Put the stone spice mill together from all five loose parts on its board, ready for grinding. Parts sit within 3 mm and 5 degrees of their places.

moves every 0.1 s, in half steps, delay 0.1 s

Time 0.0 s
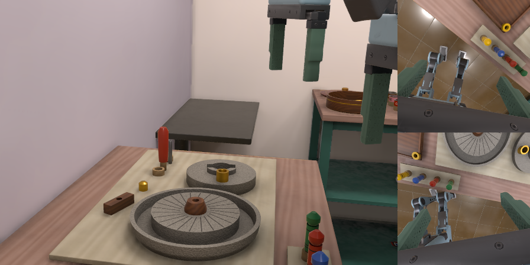C516 R532524421500600500474500597110e582486477 L546534349500600500474500597110e567486275

hold
B500498500
B499493500
B497486500
B495479500
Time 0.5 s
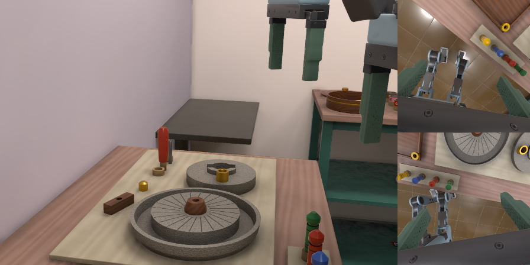C516 R532524424500600501474500597110e582486480 L546534351500600500474500597110e567486278

B495473500
B494469500
B494467500
B494466500
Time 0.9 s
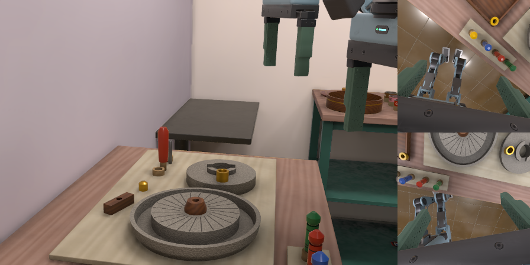C516 R531525439500600500474500597110e581486493 L545534367500600500474500597110e566486291

B494467500
B494470500
B495475500
B496480500
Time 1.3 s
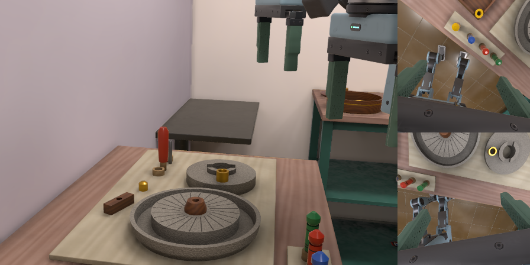C516 R530525452500600500474500597110e580486506 L544534380500600499474501597110e565486304

B497486500
B498493500
hold
hold
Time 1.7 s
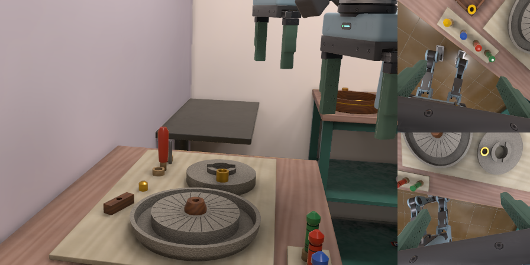C516 R530525455500600500474500597110e580486511 L544534382500600499474501597110e565486308

hold
hold
hold
hold
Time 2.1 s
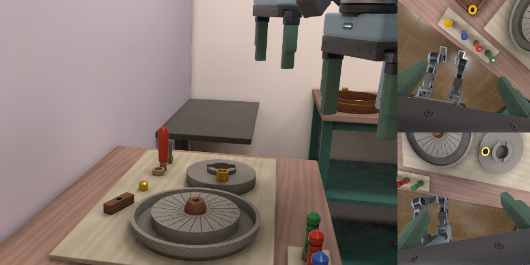C516 R530525454500600500474500597110e580486510 L544534382500600500474500597110e565486308

hold
hold
Le488518499
Le476540499
Le469554501
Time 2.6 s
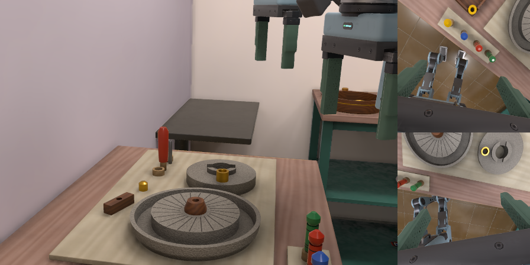C516 R530524454500600500474500597110e580486510 L544534382500600500474500597110e563490308

Le468560506
Le470560510
Le472562514
L498500499e475562516
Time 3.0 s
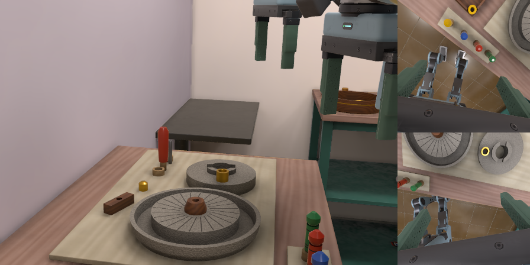C516 R530524454500600500474500597110e580486510 L544534382500600500474500597110e556503310

R499498502 L501502496e480556513
R494490508500504500500 L504500488e490534500
R485486519500512500500 L510500477e500510480
R465492542500520500500 L518500461e513484454
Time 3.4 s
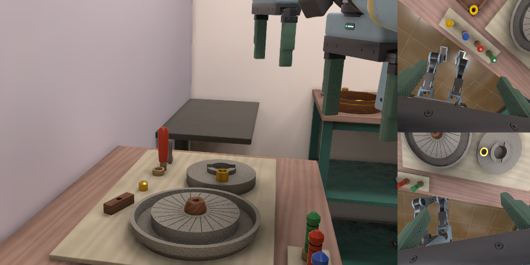C516 R529523456500600500478500597110e580486510 L545534380500600500474500597110e554511310

R448502561500528500500 L524500446e526462434
R437512575500534500500 L525500438e536456421
R433516580502536501460 L524500443e537462430
R432520581502538501460 L518500461e524478456
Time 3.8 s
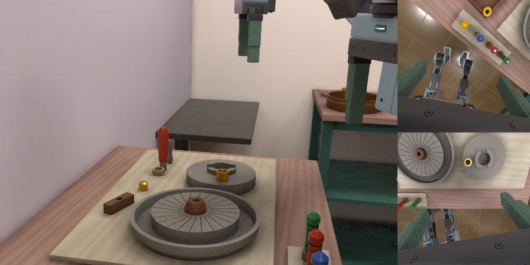C516 R515525473501600500504500600099e578489512 L551534366500600500474500597110e560503295

R432522581502538501460 L512500479
R431524583502538501460 L503500492
R431526583500538500460 L500500497
R432524579502536501467
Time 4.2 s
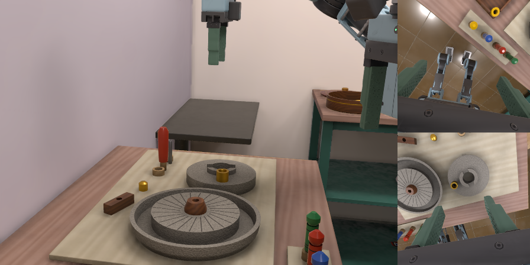C516 R502529488501600499528500596048e573491511 L551534365500600500474500597110e562502292

R432524579502536501500
R434526578502538501500
R436534577502538501500
R440552568502538501500
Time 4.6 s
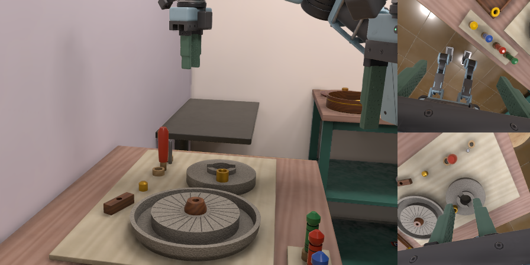C516 R488535505501600499553500585030e564491507 L551534365500600500474500597110e562502292

R449570556500536503500
R461586543500536503500
R473596532502538501500
R481602521502538501500
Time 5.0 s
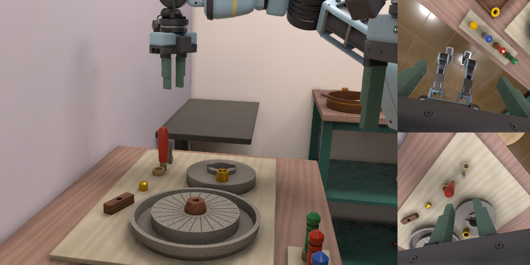C516 R480553515501600500575500567030e556498505 L551534365500600500474500597110e562502292

R487604513502536501500
R492598507500534503500
R495582504499528502500
R499558502499518502500
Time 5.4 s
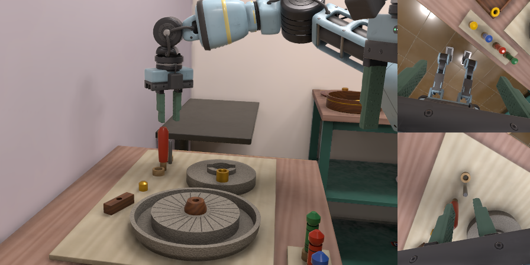C516 R478573517500600500589500546030e553504506 L551534365500600500474500597110e562502292

R500534500500508500500
R500514500
hold
hold
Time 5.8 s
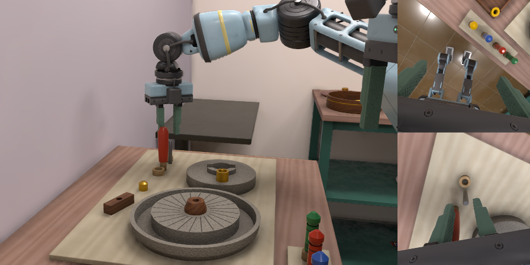C516 R478578517500600500590500543030e552506506 L551534365500600500474500597110e562502292

R503512500
R506524499
R506536499
R501540498
R501538498
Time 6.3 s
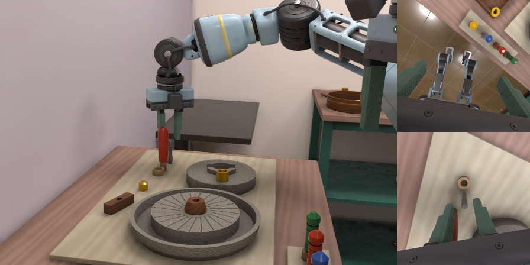C516 R479585516500600500590500543030e552508507 L551534365500600500474500597110e562502292

R500528500
R500516500
hold
R500500500
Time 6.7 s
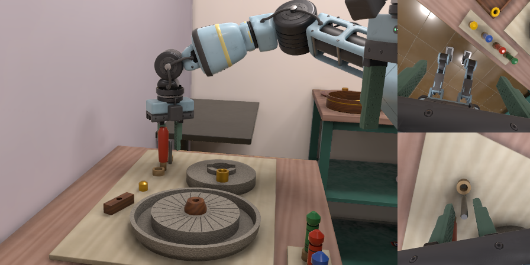C516 R479589516500600500590500543030e551510507 L551534365500600500474500597110e562502292

R500500500502500501470
hold
hold
hold
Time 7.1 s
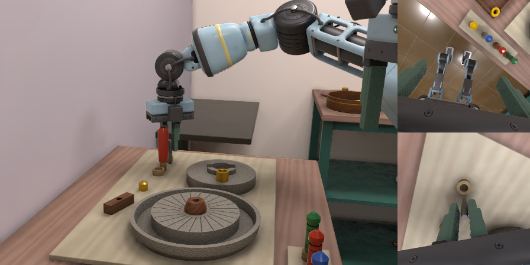C516 R479589516500600500590500543009e551510507 L551534365500600500474500597110e562502292

R500496500
R500486500
R500468500
R501440498500498500500
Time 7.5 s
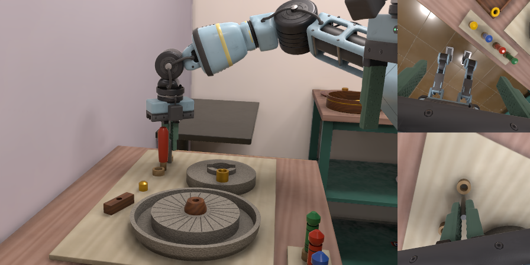C516 R479585516500600500590500543008e552508507 L551534365500600500474500597110e562502292

R502414497498496499500
R502396491500494500500
R504390485500492500500
R506390472500490500500
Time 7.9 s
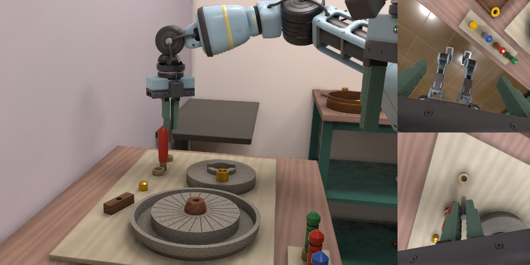C516 R479568515499600500589501546008e556501506 L551534365500600500474500597110e562502292

R510402457500490497500
R514426433501490498500
R520456409500490500500
R522490396500490500500
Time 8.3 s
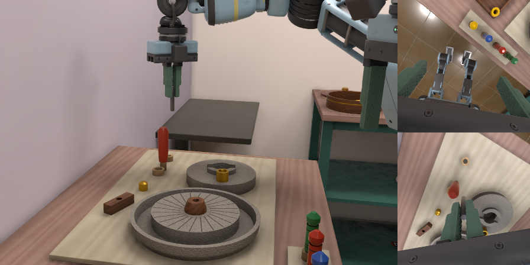C516 R482549501500600501585500553008e559492504 L551534365500600500474500597110e562502292

R523516392498490499500
R522528393498490499500
R522530390497490500500
R523528392497490500500
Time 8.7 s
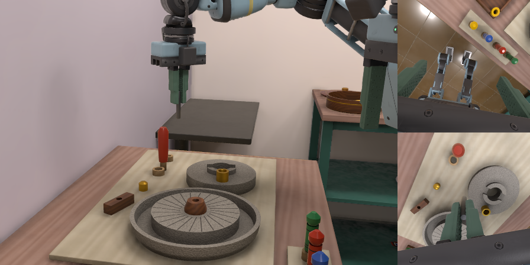C516 R486552481500600501581500559008e560488502 L551534365500600500474500597110e562502292

R523528392498490499500
R522530393500490500500
R522530393499490502500
R522532393497492500500
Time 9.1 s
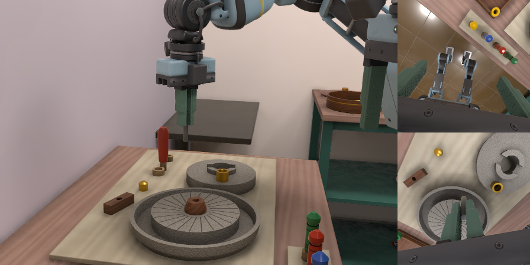C516 R491559458500600501576499565008e555484494 L551534365500600500474500597110e562502292

R523536394498492499500e463498459
R521540400498490499500e456520471
R516540417498492499500e459528478
R510536447499494502500e469522484
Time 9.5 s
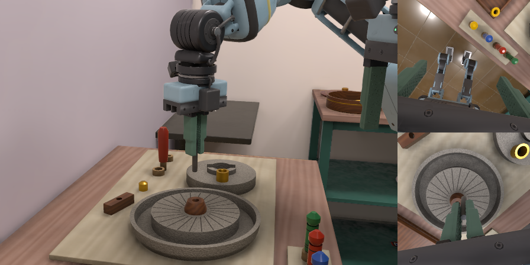C516 R497567434500600500572499570008e546486487 L551534365500600500474500597110e562502292

R506530476499496502500e481520495
R502516494e490514503
hold
hold
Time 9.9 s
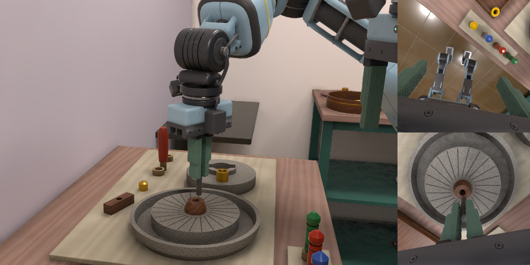C516 R497571431500600500570500571008e544489486 L551534365500600500474500597110e562502292

R500500500
R499502502
R495508504
R489514507
R492516507
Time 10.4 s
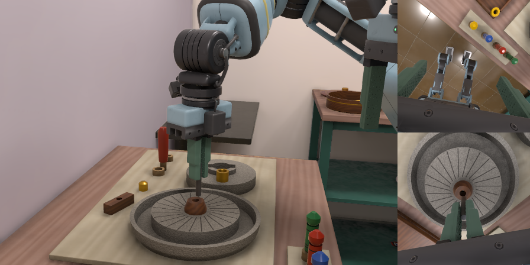C516 R496573432500600500570500571008e543490486 L551534365500600500474500597110e562502292

R498518503
R500524500
R501528498
R500534500
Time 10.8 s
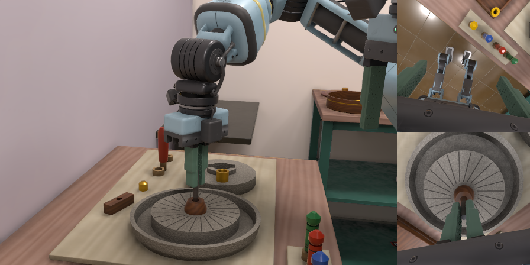C516 R496576432500600500570501571008e542491486 L552534365500600500474500597110e562502292

R499538502
R499536502
R500536500
hold
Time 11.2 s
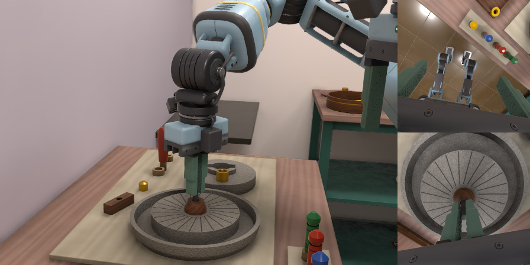C516 R496579432499600500570501571008e541492485 L552534365500600500474500597110e562502292

R500538503
hold
hold
R499518502
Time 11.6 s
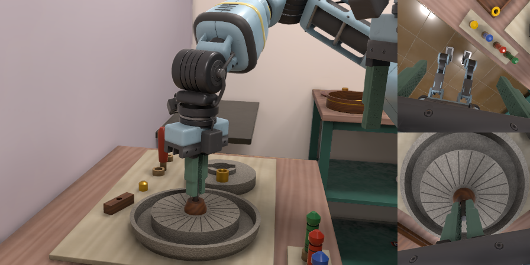C516 R496580432499600500570500571008e541492485 L552534365500600500474500597110e562502292

R499504502498500499517
R499502502
R500500500500500500500
hold
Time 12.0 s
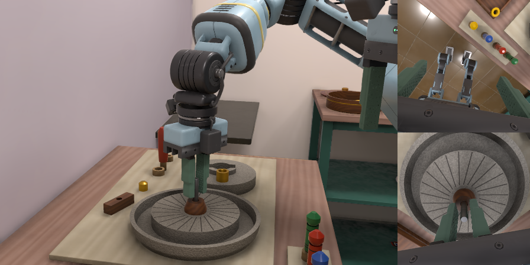C516 R496580432500600500570500571025e541492485 L551534365500600500474500597110e562502292

R500496500
R500486500
R500472503
R503454512
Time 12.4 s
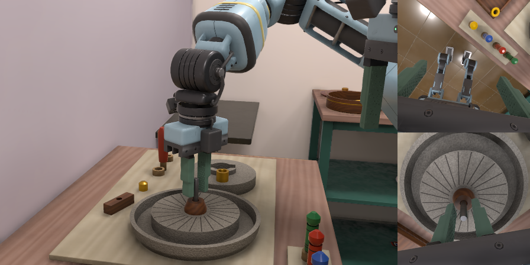C516 R496578432500600500570500571025e542491486 L551534365500600500474500597110e562502292

R507442530500500500540
R518458562500498500540
R526486591500498500540
R528504605500498500540
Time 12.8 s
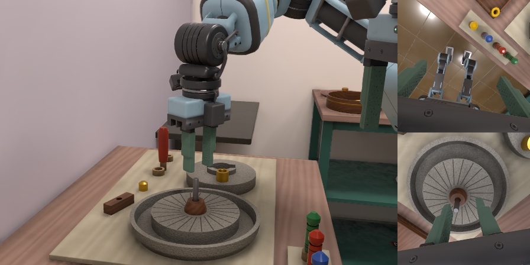C516 R499569442500600500570500572051e551491497 L551534364500600500474500597110e562502292

R527510606501498498532
R528514605501498498500
R529516603501498498500e565582576
R526520594
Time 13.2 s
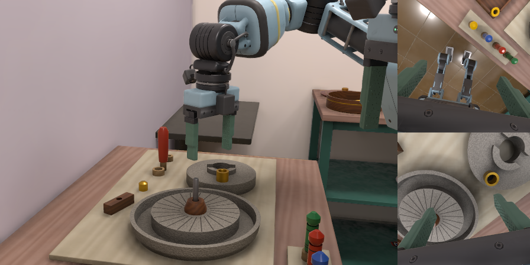C516 R504571464500600499569501573090e565505514 L551534365500600500474500597110e562502292

R524524584503498500500
R519528573503496500500
R516536558e524662521
R513542548501498498500e520654503
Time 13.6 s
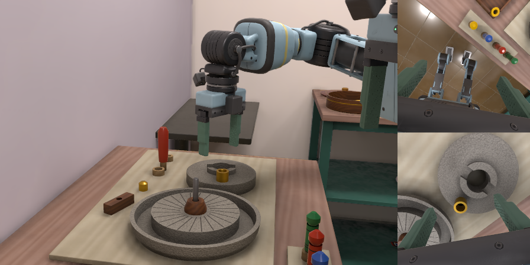C516 R509576480499600499567501575090e574534523 L551534365500600500474500597110e562502292

R512542540e518596496
R507534521e517534501
R504526508e510504503
hold
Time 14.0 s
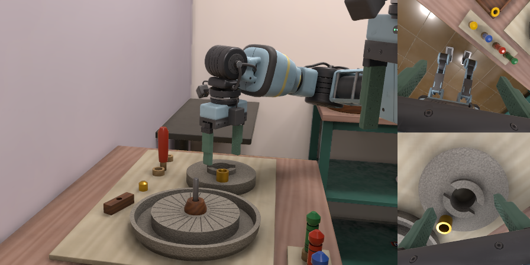C516 R511584486500600499566500575090e577546523 L551534365500600500474500597110e562502292

hold
hold
hold
R497508500
R494518501
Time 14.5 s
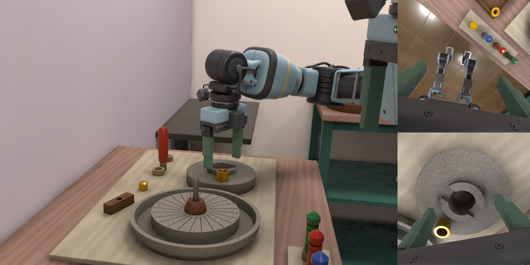C516 R511585487500600500566500575090e577546523 L551534365500600500474500597110e562502292

R494522501
R497520500
R500512500
hold
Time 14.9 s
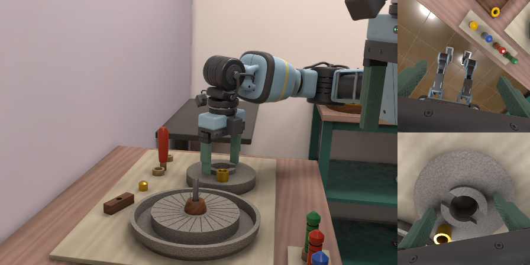C516 R510589487500600500566500575090e577546523 L551534365500600500474500597110e562502292

hold
R500500500500500500460
R500500500500500500460
R500500500500500500460
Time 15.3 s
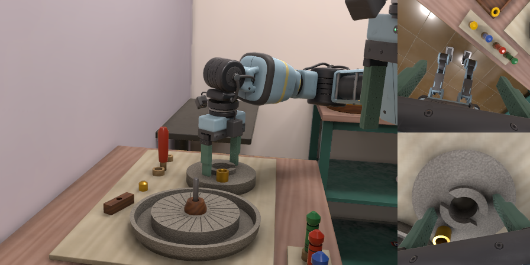C516 R510589487500600500566500575069e577546523 L551534365500600500474500597110e562502292

R500500500500500500460
R500500500500500500490
R500500500500500500490
R500498500500500500490
R500486500
R500468497500496500500
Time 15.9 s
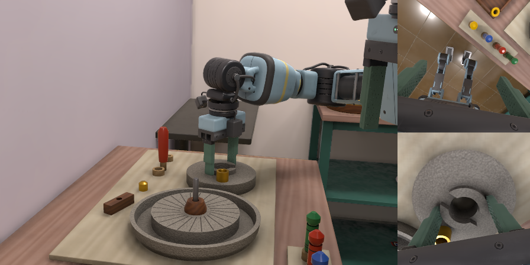C516 R510589487500600500566500575069e577546523 L551534365500600500474500597110e562502292

R495438486500484500500
R494412472502474501500
R501494498500500500500
hold
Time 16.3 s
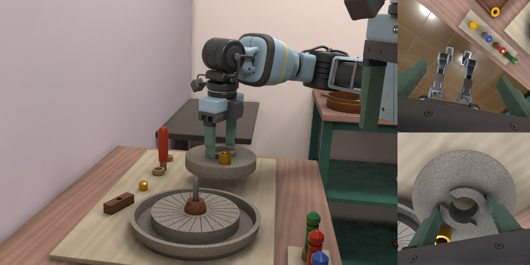C516 R509579484499600501560500580069e575538523 L551534364500600500474500597110e562502292

hold
hold
hold
L500500497
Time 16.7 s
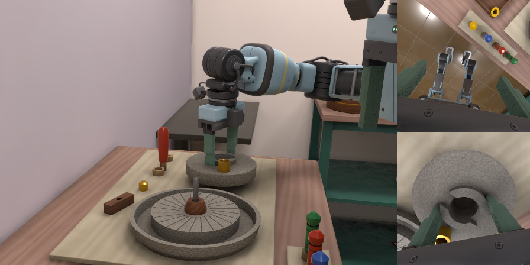C516 R510583485501600500563500578069e575543523 L551534365500600500474500597110e562502292

R500488497500498500500 L490500497e504496495
R497474490500492500500 L476500494e506490495
R492456468500484500500 L463500489e512478494
R486446449500478500500e476352489 L451500485e515470497
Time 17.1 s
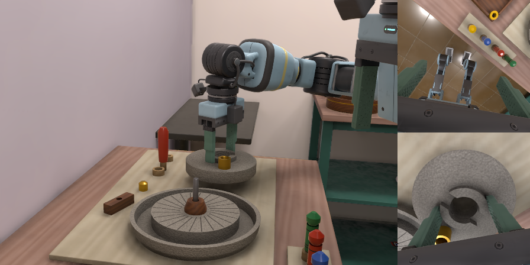C516 R508577481501600500556500583069e574533523 L545534363500600499474501597110e563500291

R483438434502474501500e466344469 L445500483e508482499
R480440419500470500500 L447500484e499500502
R477440409499466502500 L454500487
R477444406499466502500 L467500490
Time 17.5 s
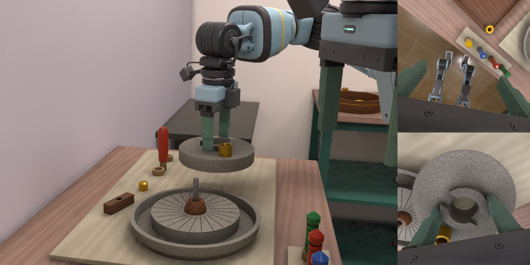C516 R504566464500600500536500593069e565504514 L534534360501600500474500597110e564498291

R477448406500468500500 L484500495
R476450403500468500500
R476458403499466502500
R476466403499466502500
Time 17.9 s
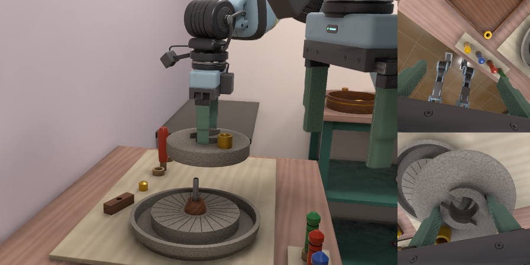C516 R500558447500600500515500599069e554490499 L533534360500600500474500597110e563499292

R480492414500470500500 L500500500
R483520431500474500500
R491532460499482502500
R495528486499490502500
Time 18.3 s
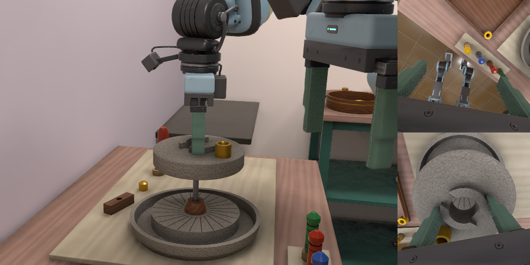C516 R496560432500600500496500600069e546487488 L533534360500600500474500597110e563499292

R500514500
hold
hold
R499506502
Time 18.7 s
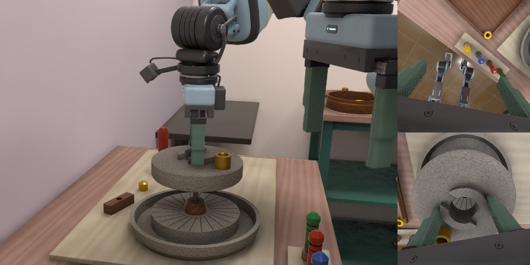C516 R496563432500600500495500600069e545488488 L533534360500600500474500597110e563499292

R499518502
R500534503
R502546501
R502550501
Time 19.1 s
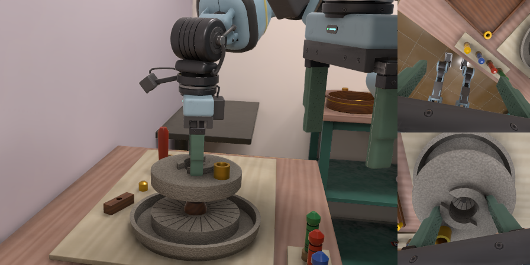C516 R496572432500600500495500600069e543491488 L533534360500600500474500597110e563499292

R500544500
R500534500
R501524498
R500514500
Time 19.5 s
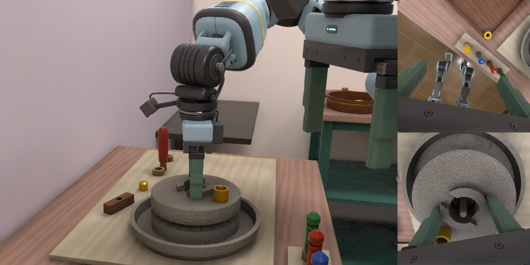C516 R496579432500600500495500600069e541494487 L533534360500600500474500597110e563499292

R500510500
R500504500
hold
hold
R503504500500500500517
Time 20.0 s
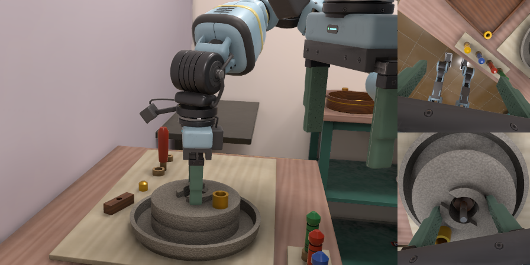C516 R496580432500600500495500600069e540494486 L533534360500600500474500597110e563499292

hold
hold
R500504500
R500498500
R500488500
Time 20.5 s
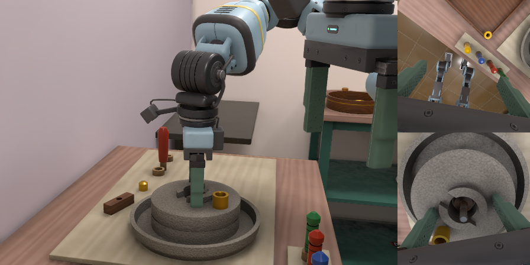C516 R496580432500600500495500600086e540494486 L533534360500600500474500597110e563499292

R488474506500506500500
R468466516500516500500
R446472527500524500500
R426490537500530500500
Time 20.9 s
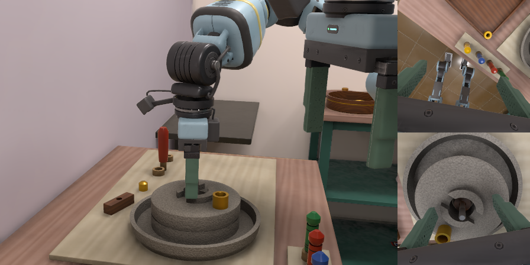C516 R492575434500600500502500600086e541493486 L533534360500600500474500597110e563499292

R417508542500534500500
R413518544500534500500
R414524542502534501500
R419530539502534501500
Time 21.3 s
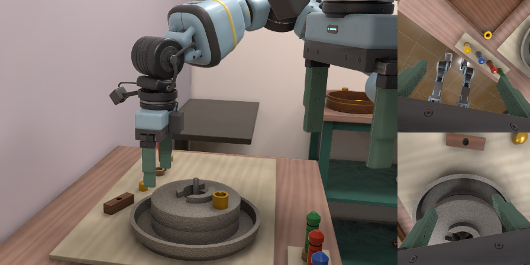C516 R474577443500600500527500596086e535498481 L533534360500600500474500597110e563499292

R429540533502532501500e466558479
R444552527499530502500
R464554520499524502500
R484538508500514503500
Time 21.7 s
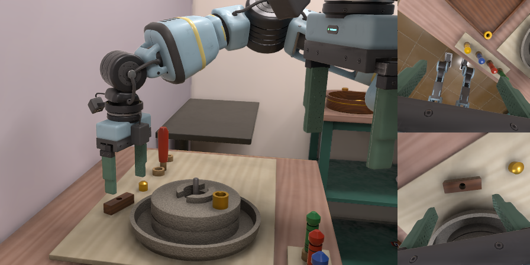C516 R460586450500600500548500587086e528509476 L533534360500600500474500597110e563499292

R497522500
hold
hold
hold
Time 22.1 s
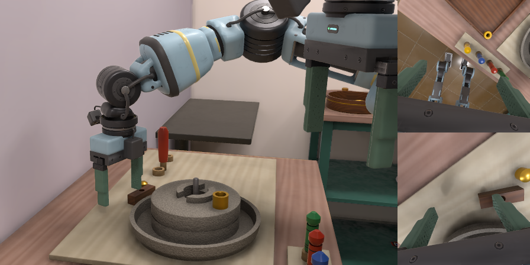C516 R459590450499600500552500586086e527511476 L533534360500600500474500597110e563499292

R502490501
R505480506
R519472525
R534474544
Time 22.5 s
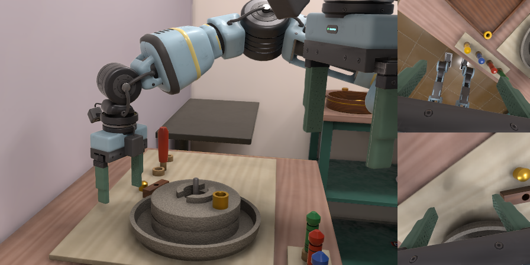C516 R460587451499600500552500586086e529508479 L533534360500600500474500597110e563499292

R541494552
R539516548
R524526531
R509524512
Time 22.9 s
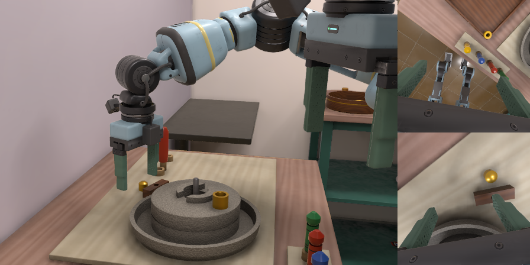C516 R468587461499600500552500586086e536507489 L533534360500600500474500597110e563499292

R502516501
hold
hold
hold
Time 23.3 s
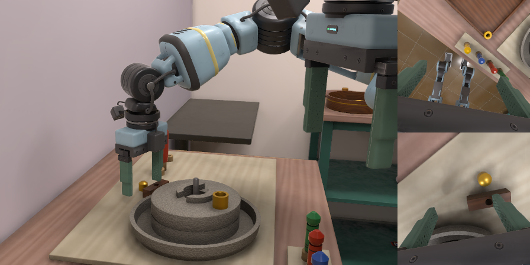C516 R468590462499600500552500586086e535508489 L533534360500600500474500597110e563499292

R502488504
R507478510
R522480530
R536494545501502498500
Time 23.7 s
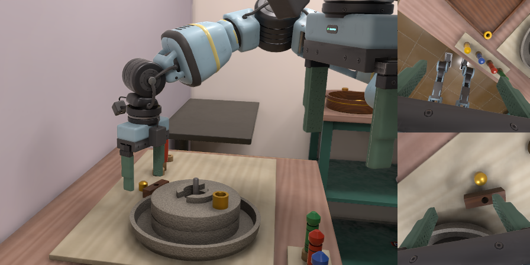C516 R470587465499600500551500586086e538506492 L533534360500600500474500597110e563499292

R529512538
R514522518
R503518502
hold
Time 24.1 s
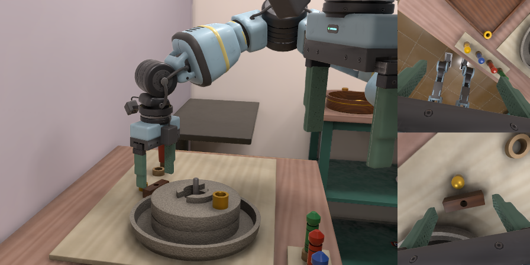C516 R474590470500600501552500585086e541507496 L533534360500600500474500597110e563499292

hold
hold
R499508502
R499516502
R500520500
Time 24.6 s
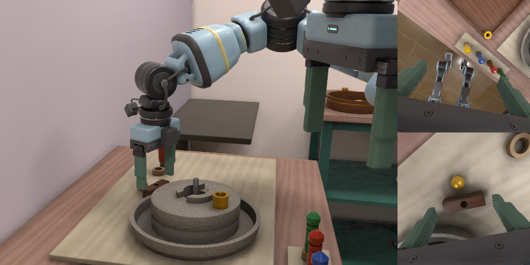C516 R474591470500600501552499585086e541508496 L533534360500600500474500597110e563499292

R500518500
hold
R500504500
R500500500499500502460
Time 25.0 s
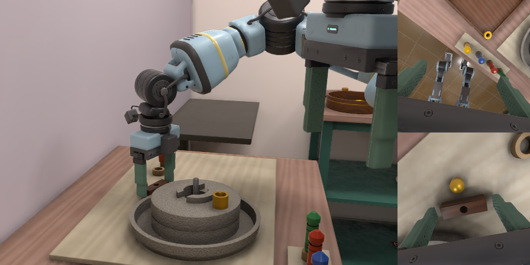C516 R474594470500600501552499585086e540509495 L533534360500600500474500597110e563499292

R500500500500500500460
R500500500500500500460
R500500500500500500490
R500498500500500500490
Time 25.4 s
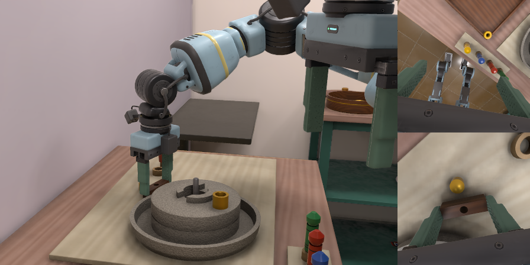C516 R474594470500600500552500585067e540509496 L533534360500600500474500597110e563499292

R500488500500500500490
R501472496500502500500
R509450485500506500500e512484507
R518434466500508500500
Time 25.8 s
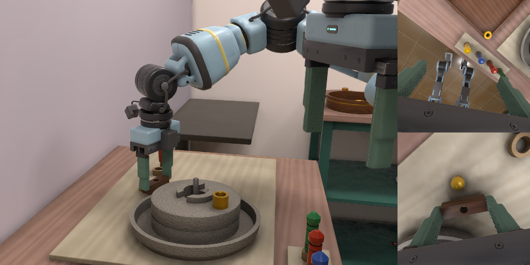C516 R476586467499600500555500584067e542506496 L533534360500600500474500597110e563499292

R530428448500510500500
R539430434498512499500
R543436425498514499500
R544442420498514499500
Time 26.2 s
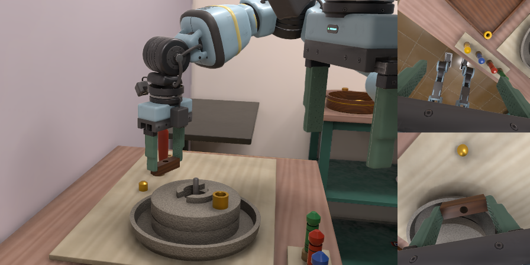C516 R483573455499600500561500579067e545498495 L533534360500600500474500597110e563499292

R546448417501514498500
R546452417500512500500
R544462420498512499500
R539478429498510499500
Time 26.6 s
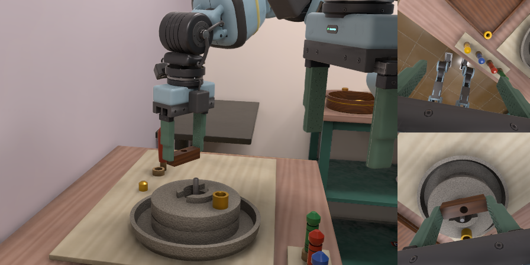C516 R492563438500600501569500573067e546489489 L533534360500600500474500597110e563499292

R525500454498506499500
R510516480
R502516497498502499500
R500506500
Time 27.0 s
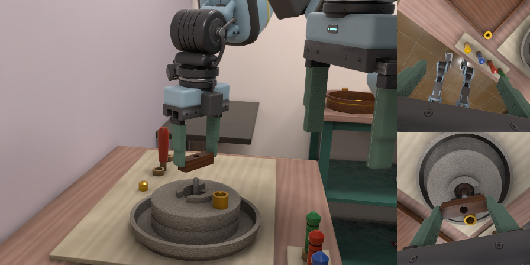C516 R496565432500600500571500571067e545487486 L533534360500600500474500597110e563499292

hold
hold
R499510502
R500522503
R500526503500502500500
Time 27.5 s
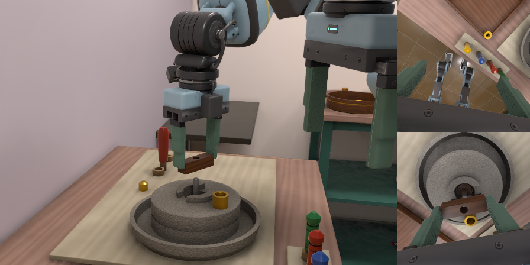C516 R496566432500600500571500570067e545488486 L533534360500600500474500597110e563499292

R500524500
R502524501
R502526501
R502528501
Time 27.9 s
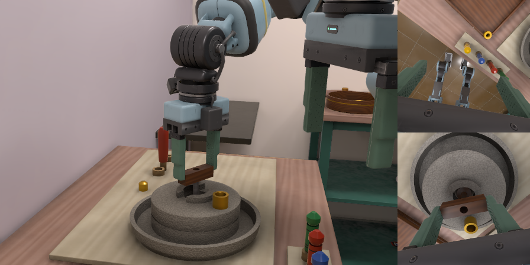C516 R496572432500600500572500570067e543490486 L533534360500600500474500597110e563499292

R500530500
R500528500
R500522500
R500512500
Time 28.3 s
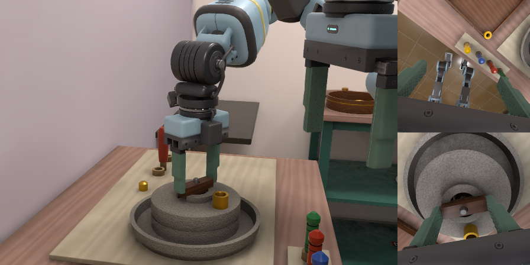C516 R496578432500600500572500570067e542491486 L533534360500600500474500597110e563499292

hold
hold
R500506500
R500504500500500500517
hold
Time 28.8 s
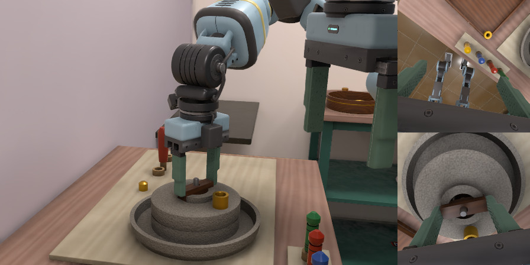C516 R496578432500600500572500570067e542491485 L533534360500600500474500597110e563499292

hold
hold
R500496500
R500484500
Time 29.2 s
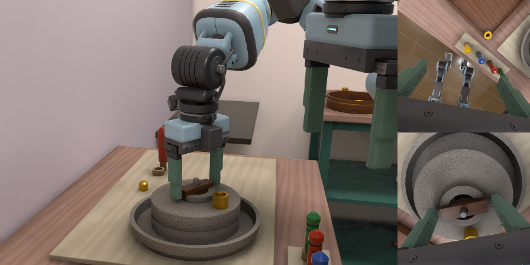C516 R496578432500600500572500570084e541491485 L533534360500600500474500597110e563499292

R496474505500498500500
R478472528500492500500
R462476556500488500460
R447492578500484500460
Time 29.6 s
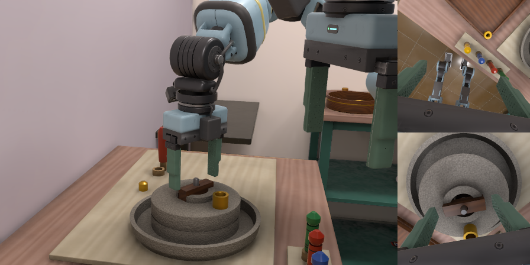C516 R492573438500600500568500573076e544492489 L533534360500600500474500597110e563499292

R440506588500482500464
R439518589500480500500
R436524590500480500500
R437530588502480501500
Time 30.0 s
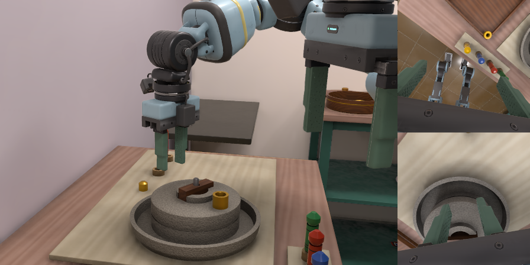C516 R479575457500600499557500582040e543499494 L533534360500600500474500597110e563499292

R440536585502480501500
R449548572502482501500
R462556556502484501500
R477550533502490501500
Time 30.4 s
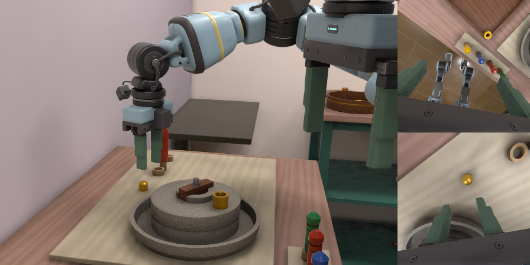C516 R469584471500600500547500588040e539507493 L533534360500600500474500597110e563499292

R491536511502494501500
R497518500
R501506498500500500500
hold
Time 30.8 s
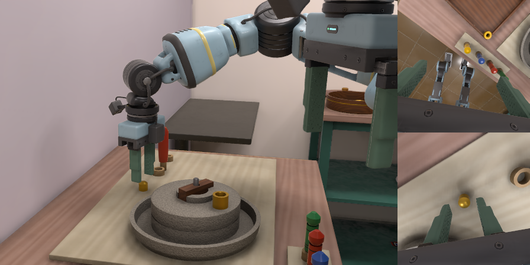C516 R467590474500600500543500590040e537510492 L533534360500600500474500597110e563499292

R500500500
R500502500
R499512502
R500522503
R500526503
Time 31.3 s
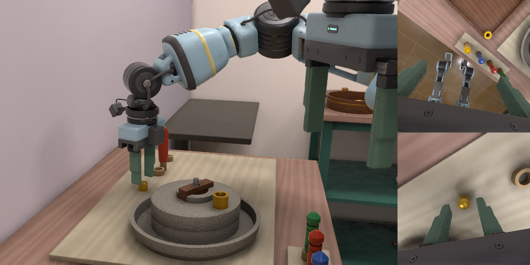C516 R467592474500600500544500590040e537511492 L533534360500600500474500597110e563499292

R500526500
R500516500
hold
hold
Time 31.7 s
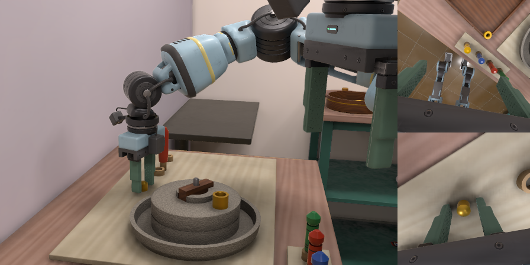C516 R467596474500600500544500590040e536512492 L533534360500600500474500597110e563499292

R500500500500500500460
hold
hold
hold
R500498500
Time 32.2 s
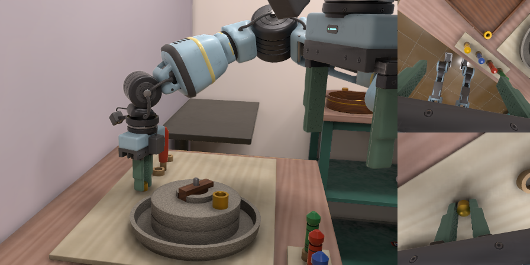C516 R467596474500600500544500590019e536512492 L533534360500600500474500597110e563499292

R500488500
R502476497e508496509
R512460481e513484510
R525448464
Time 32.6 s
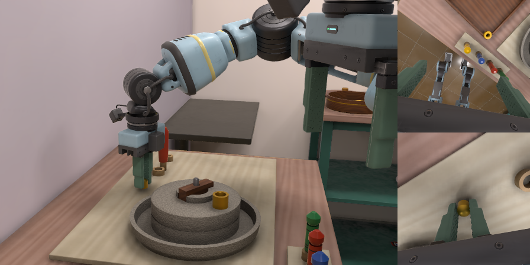C516 R468591473500600500544500590019e538511493 L533534360500600500474500597110e563499292

R536442447
R545442436
R547444430
R549448429
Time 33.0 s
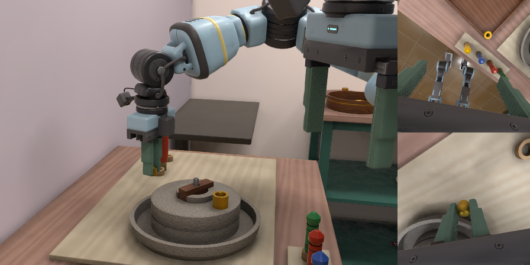C516 R475580462499600500543500590019e542502494 L533534360500600500474500597110e563499292

R551450428
R549452427
R550454425
R551458428
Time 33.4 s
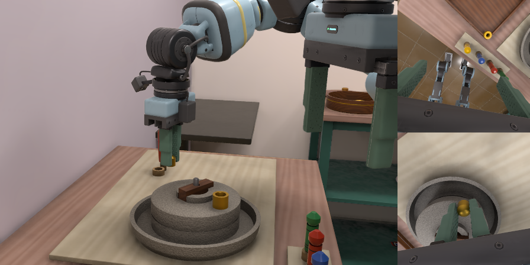C516 R487568444499600501544500590019e545494492 L533534360500600500474500597110e563499292

R548470431
R540482438
R525502461
R509516485
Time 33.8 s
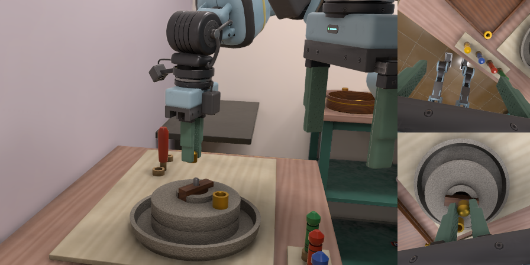C516 R496564432499600501543499590019e545489487 L533534360500600500474500597110e563499292

R501516498498500499500
hold
hold
hold
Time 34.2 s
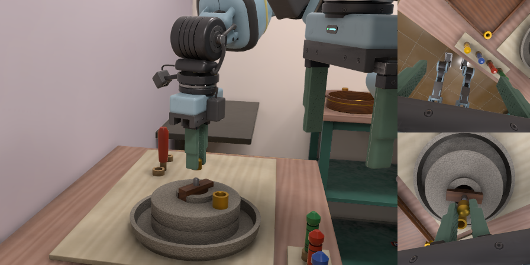C516 R496567432500600500543500590019e544489487 L533534360500600500474500597110e563499292

R500508500e496508505
R502518501
R500524503
R499524502
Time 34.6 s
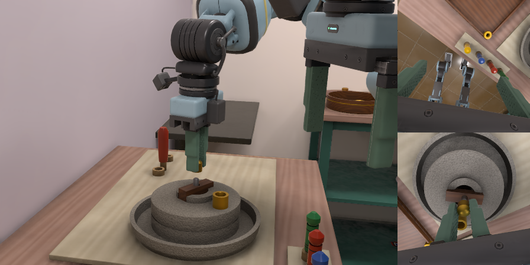C516 R496569432500600500543500590019e543491488 L533534360500600500474500597110e563499292

R500522500
R500522500
R500524500
R502530501
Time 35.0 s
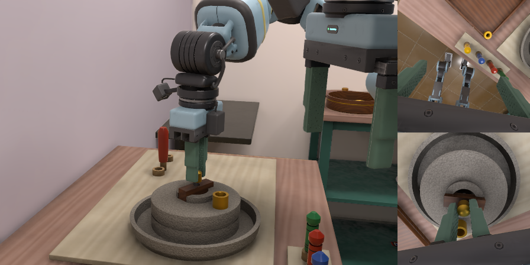C516 R496573432500600500544500590019e542492487 L533534360500600500474500597110e563499292

R502534501
R500534500
hold
R502534501
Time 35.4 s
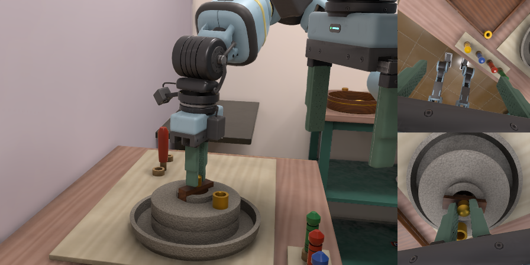C516 R496575432499600500544500590019e542493487 L534534360500600500474500597110e563499292

R502534501
hold
R502530501
R502518501
R500506500500500497517
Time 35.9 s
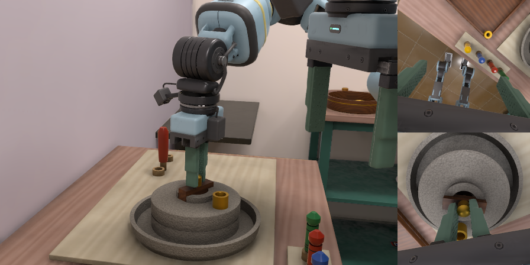C516 R496575432499600500543500590019e542493487 L534534360500600500474500597110e563499292

R500504500
R500502500
hold
R502496501
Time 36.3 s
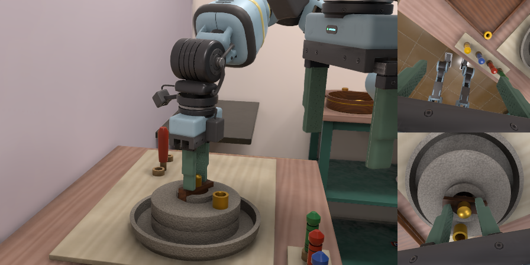C516 R496575432500600500543500590036e542493487 L533534360500600500474500597110e563499292

R500486500
R498474503
R492460524
R486452550500500500510
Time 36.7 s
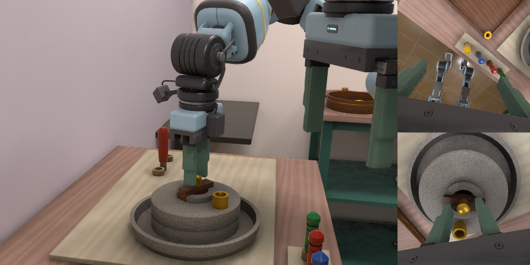C516 R496571433500600500543500590036e544492489 L533534360500600500474500597110e563499292

R480462578
R474476596
R469486605
R469488605
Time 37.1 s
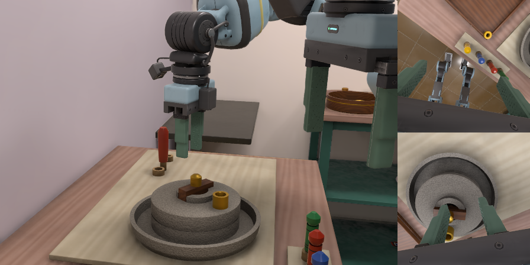C516 R491564450500600500543500590046e550495499 L533534360500600500474500597110e563499292

R471492604
R471492604
R471494604
R469496605
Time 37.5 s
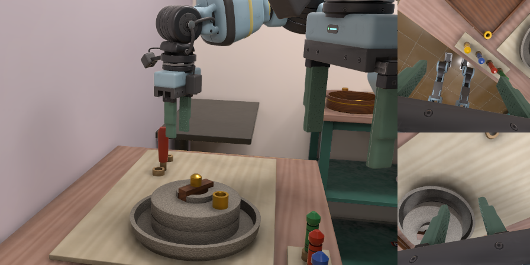C516 R485562472500600499543501590046e554500505 L533534360500600500474500597110e563499292

R469500605e505524514
R471504604e497524508
R473510598
R476516583
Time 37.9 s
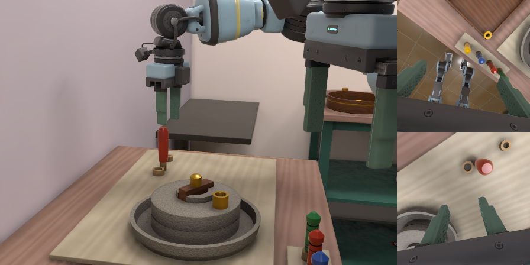C516 R478562495500600499543501590046e554505507 L533534360500600500474500597110e563499292

R484522553
R492526524
R498516506
R500506500502500501500
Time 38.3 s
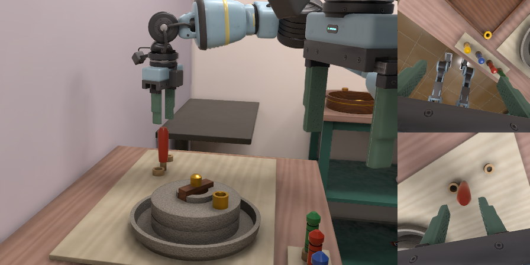C516 R475567504500600499543500590046e552507506 L533534360500600500474500597110e563499292

hold
hold
R498508499
R498522499
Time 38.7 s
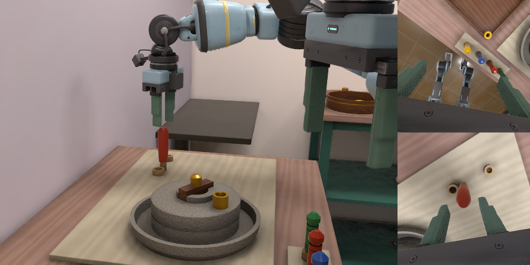C516 R475567504500600500543500590046e552507507 L533534360500600500474500597110e563499292

R500540500
R500552500
R500560500
R500560500
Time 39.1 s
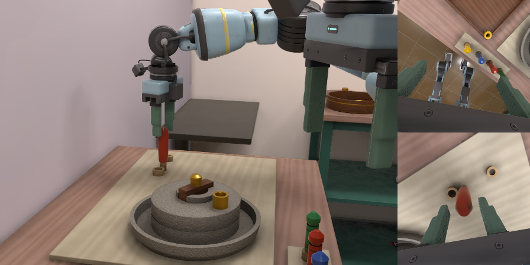C516 R475576504500600500543500590046e551510507 L533534360500600500474500597110e563499292

R500556500
R500550500
R500538500
R500526500
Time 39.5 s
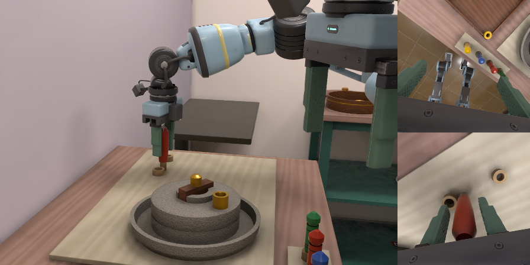C516 R475588504500600500544500590046e550513507 L533534360500600500474500597110e563499292

R500514500
hold
hold
R500500500500500500460
R500500500500500500460
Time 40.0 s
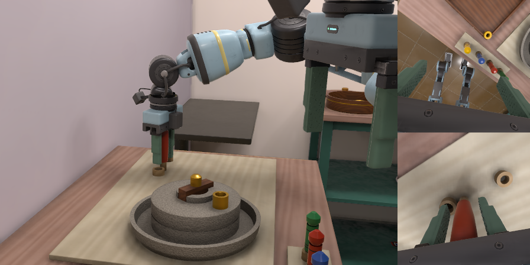C516 R475591504500600500544500590045e549514507 L533534360500600500474500597110e563499292

R500500500500500500460
R500498500500500500470
hold
hold
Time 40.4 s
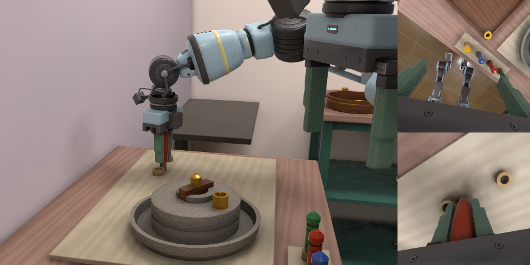C516 R475590504500600500544500590024e549514507 L533534360500600500474500597110e563499292

R500498500
R500488500
R500474500
R505450491
R508432476
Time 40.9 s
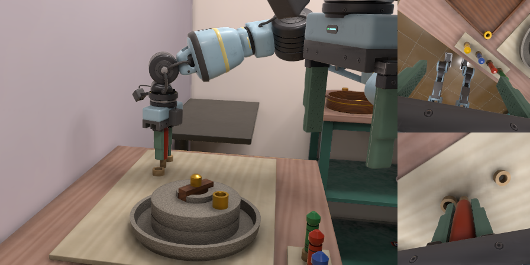C516 R476585504500600500543500590024e551512507 L533534360500600500474500597110e563499292

R519434449
R529444424e521478509
R534456410e518482506
R535464406e510480500
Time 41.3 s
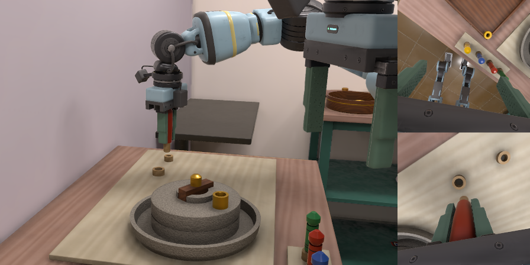C516 R481572489499600500543500590024e555507509 L533534360500600500474500597110e563499292

R536470404
R536470401
R536474401
R537476400
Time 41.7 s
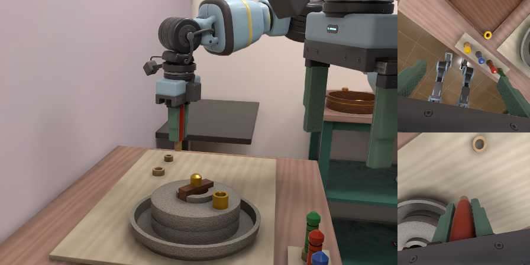C516 R489566468499600501543500590024e555501506 L533534360500600500474500597110e563499292

R536478401
R536480401
R537482400
R537484400
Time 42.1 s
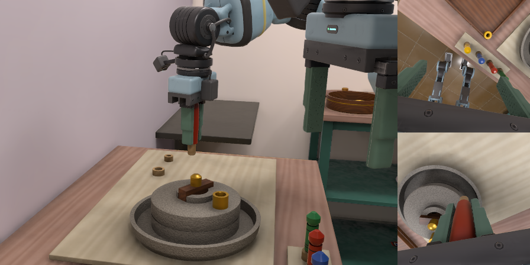C516 R497562447499600501543499590024e552493499 L533534360500600500474500597110e563499292

R537488400
R536494401
R534508410
R530520425498500499500e473492456
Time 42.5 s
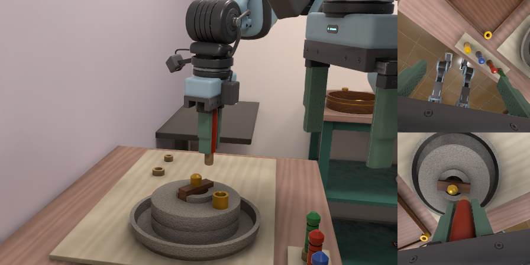C516 R504560429500600501543499590024e547485487 L533534360500600500474500597110e563499292

R517526455e475514480
R506528482e480526500
R500518497e489520507
hold
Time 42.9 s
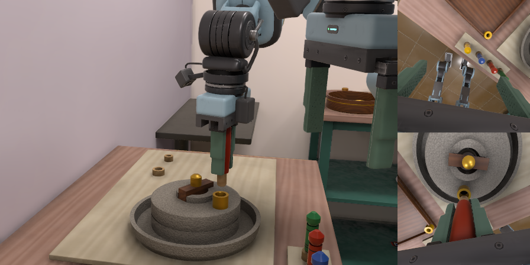C516 R507566421500600501544499590024e543489485 L533534360500600500474500597110e563499292

hold
hold
R499508502
R499516502
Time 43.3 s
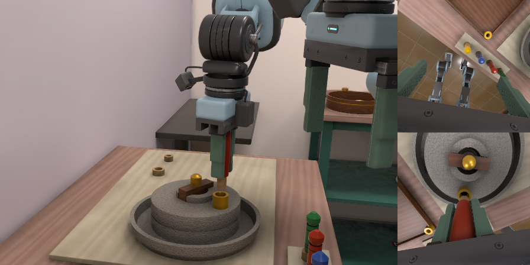C516 R507566421500600500544500590024e543489485 L533534360500600500474500597110e563499292

R500522503
R502522501
R500526500
R500528500
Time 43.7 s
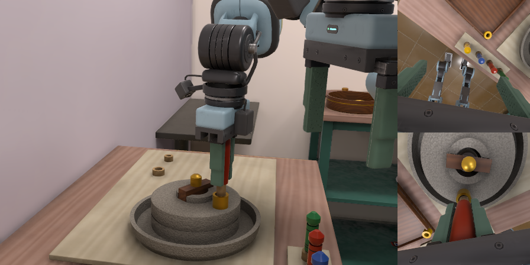C516 R507570421500600500544500590024e542490484 L533534360500600500474500597110e563499292

R500536500
R500538500
R500536500
R502538501
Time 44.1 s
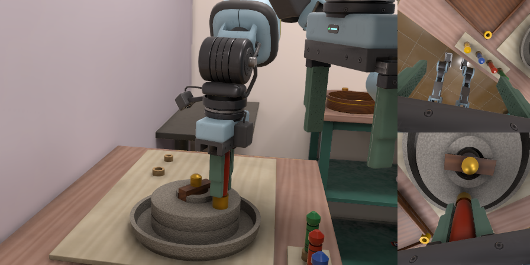C516 R507574421499600500544500590024e540491484 L533534360500600500474500597110e563499292

R502540501
hold
hold
hold
R500522500
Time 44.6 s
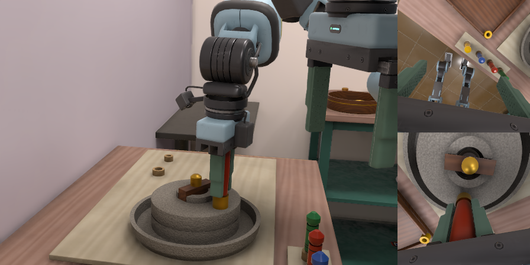C516 R507574421499600500543500590024e540491484 L534534360500600500474500597110e563499292

R500508500500500497518
R500504500
hold
hold
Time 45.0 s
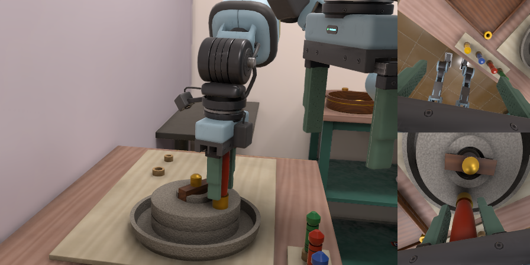C516 R507574421500600500543500590042e540491484 L533534360500600500474500597110e563499292

R500500500
R499488502
R499472502
R500448500
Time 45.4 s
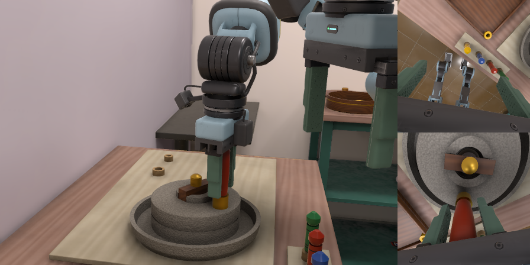C516 R506571421500600500543500590042e541490484 L533534360500600500474500597110e563499292

R501432498
R500424500
R500422500500500500539
R501416498
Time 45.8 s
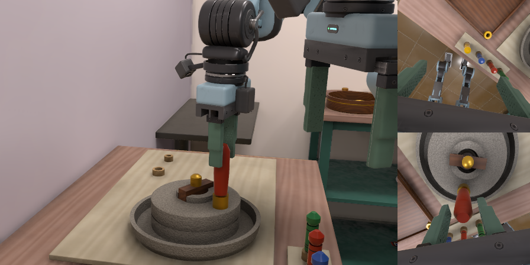C516 R507556421500600500543500590049e546485485 L533534360500600500474500597110e563499292

R505414496500500500536
R525422487
R544434479
R543458480
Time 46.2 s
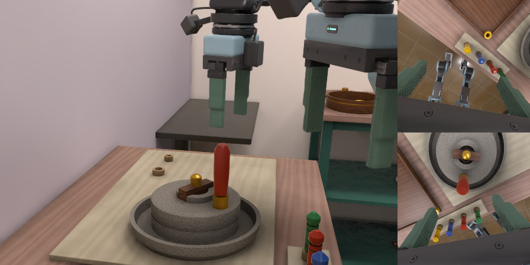C516 R512539419500600500543500590085e551479484 L533534360500600500474500597110e563499292

R529478485e507492498
R513492493
R504498498
hold
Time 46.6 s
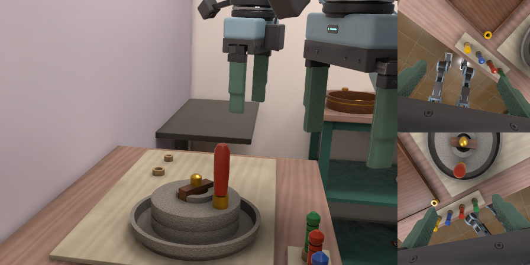C516 R516536417500600500543500590085e552478484 L533534360500600500474500597110e563499292

hold
hold
hold
hold
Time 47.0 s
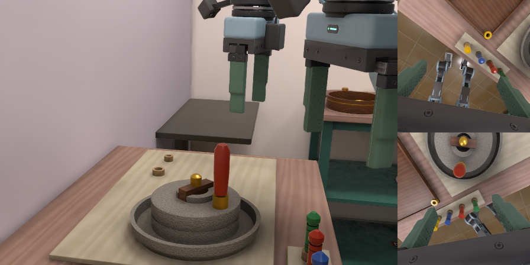C516 R516536417500600500543500590085e552478484 L533534360500600500474500597110e563499292

hold
hold
hold
hold
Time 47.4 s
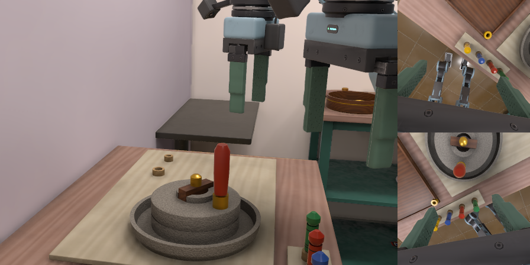C516 R516536417500600500543500590085e552478484 L533534360500600500474500597110e563499292

done
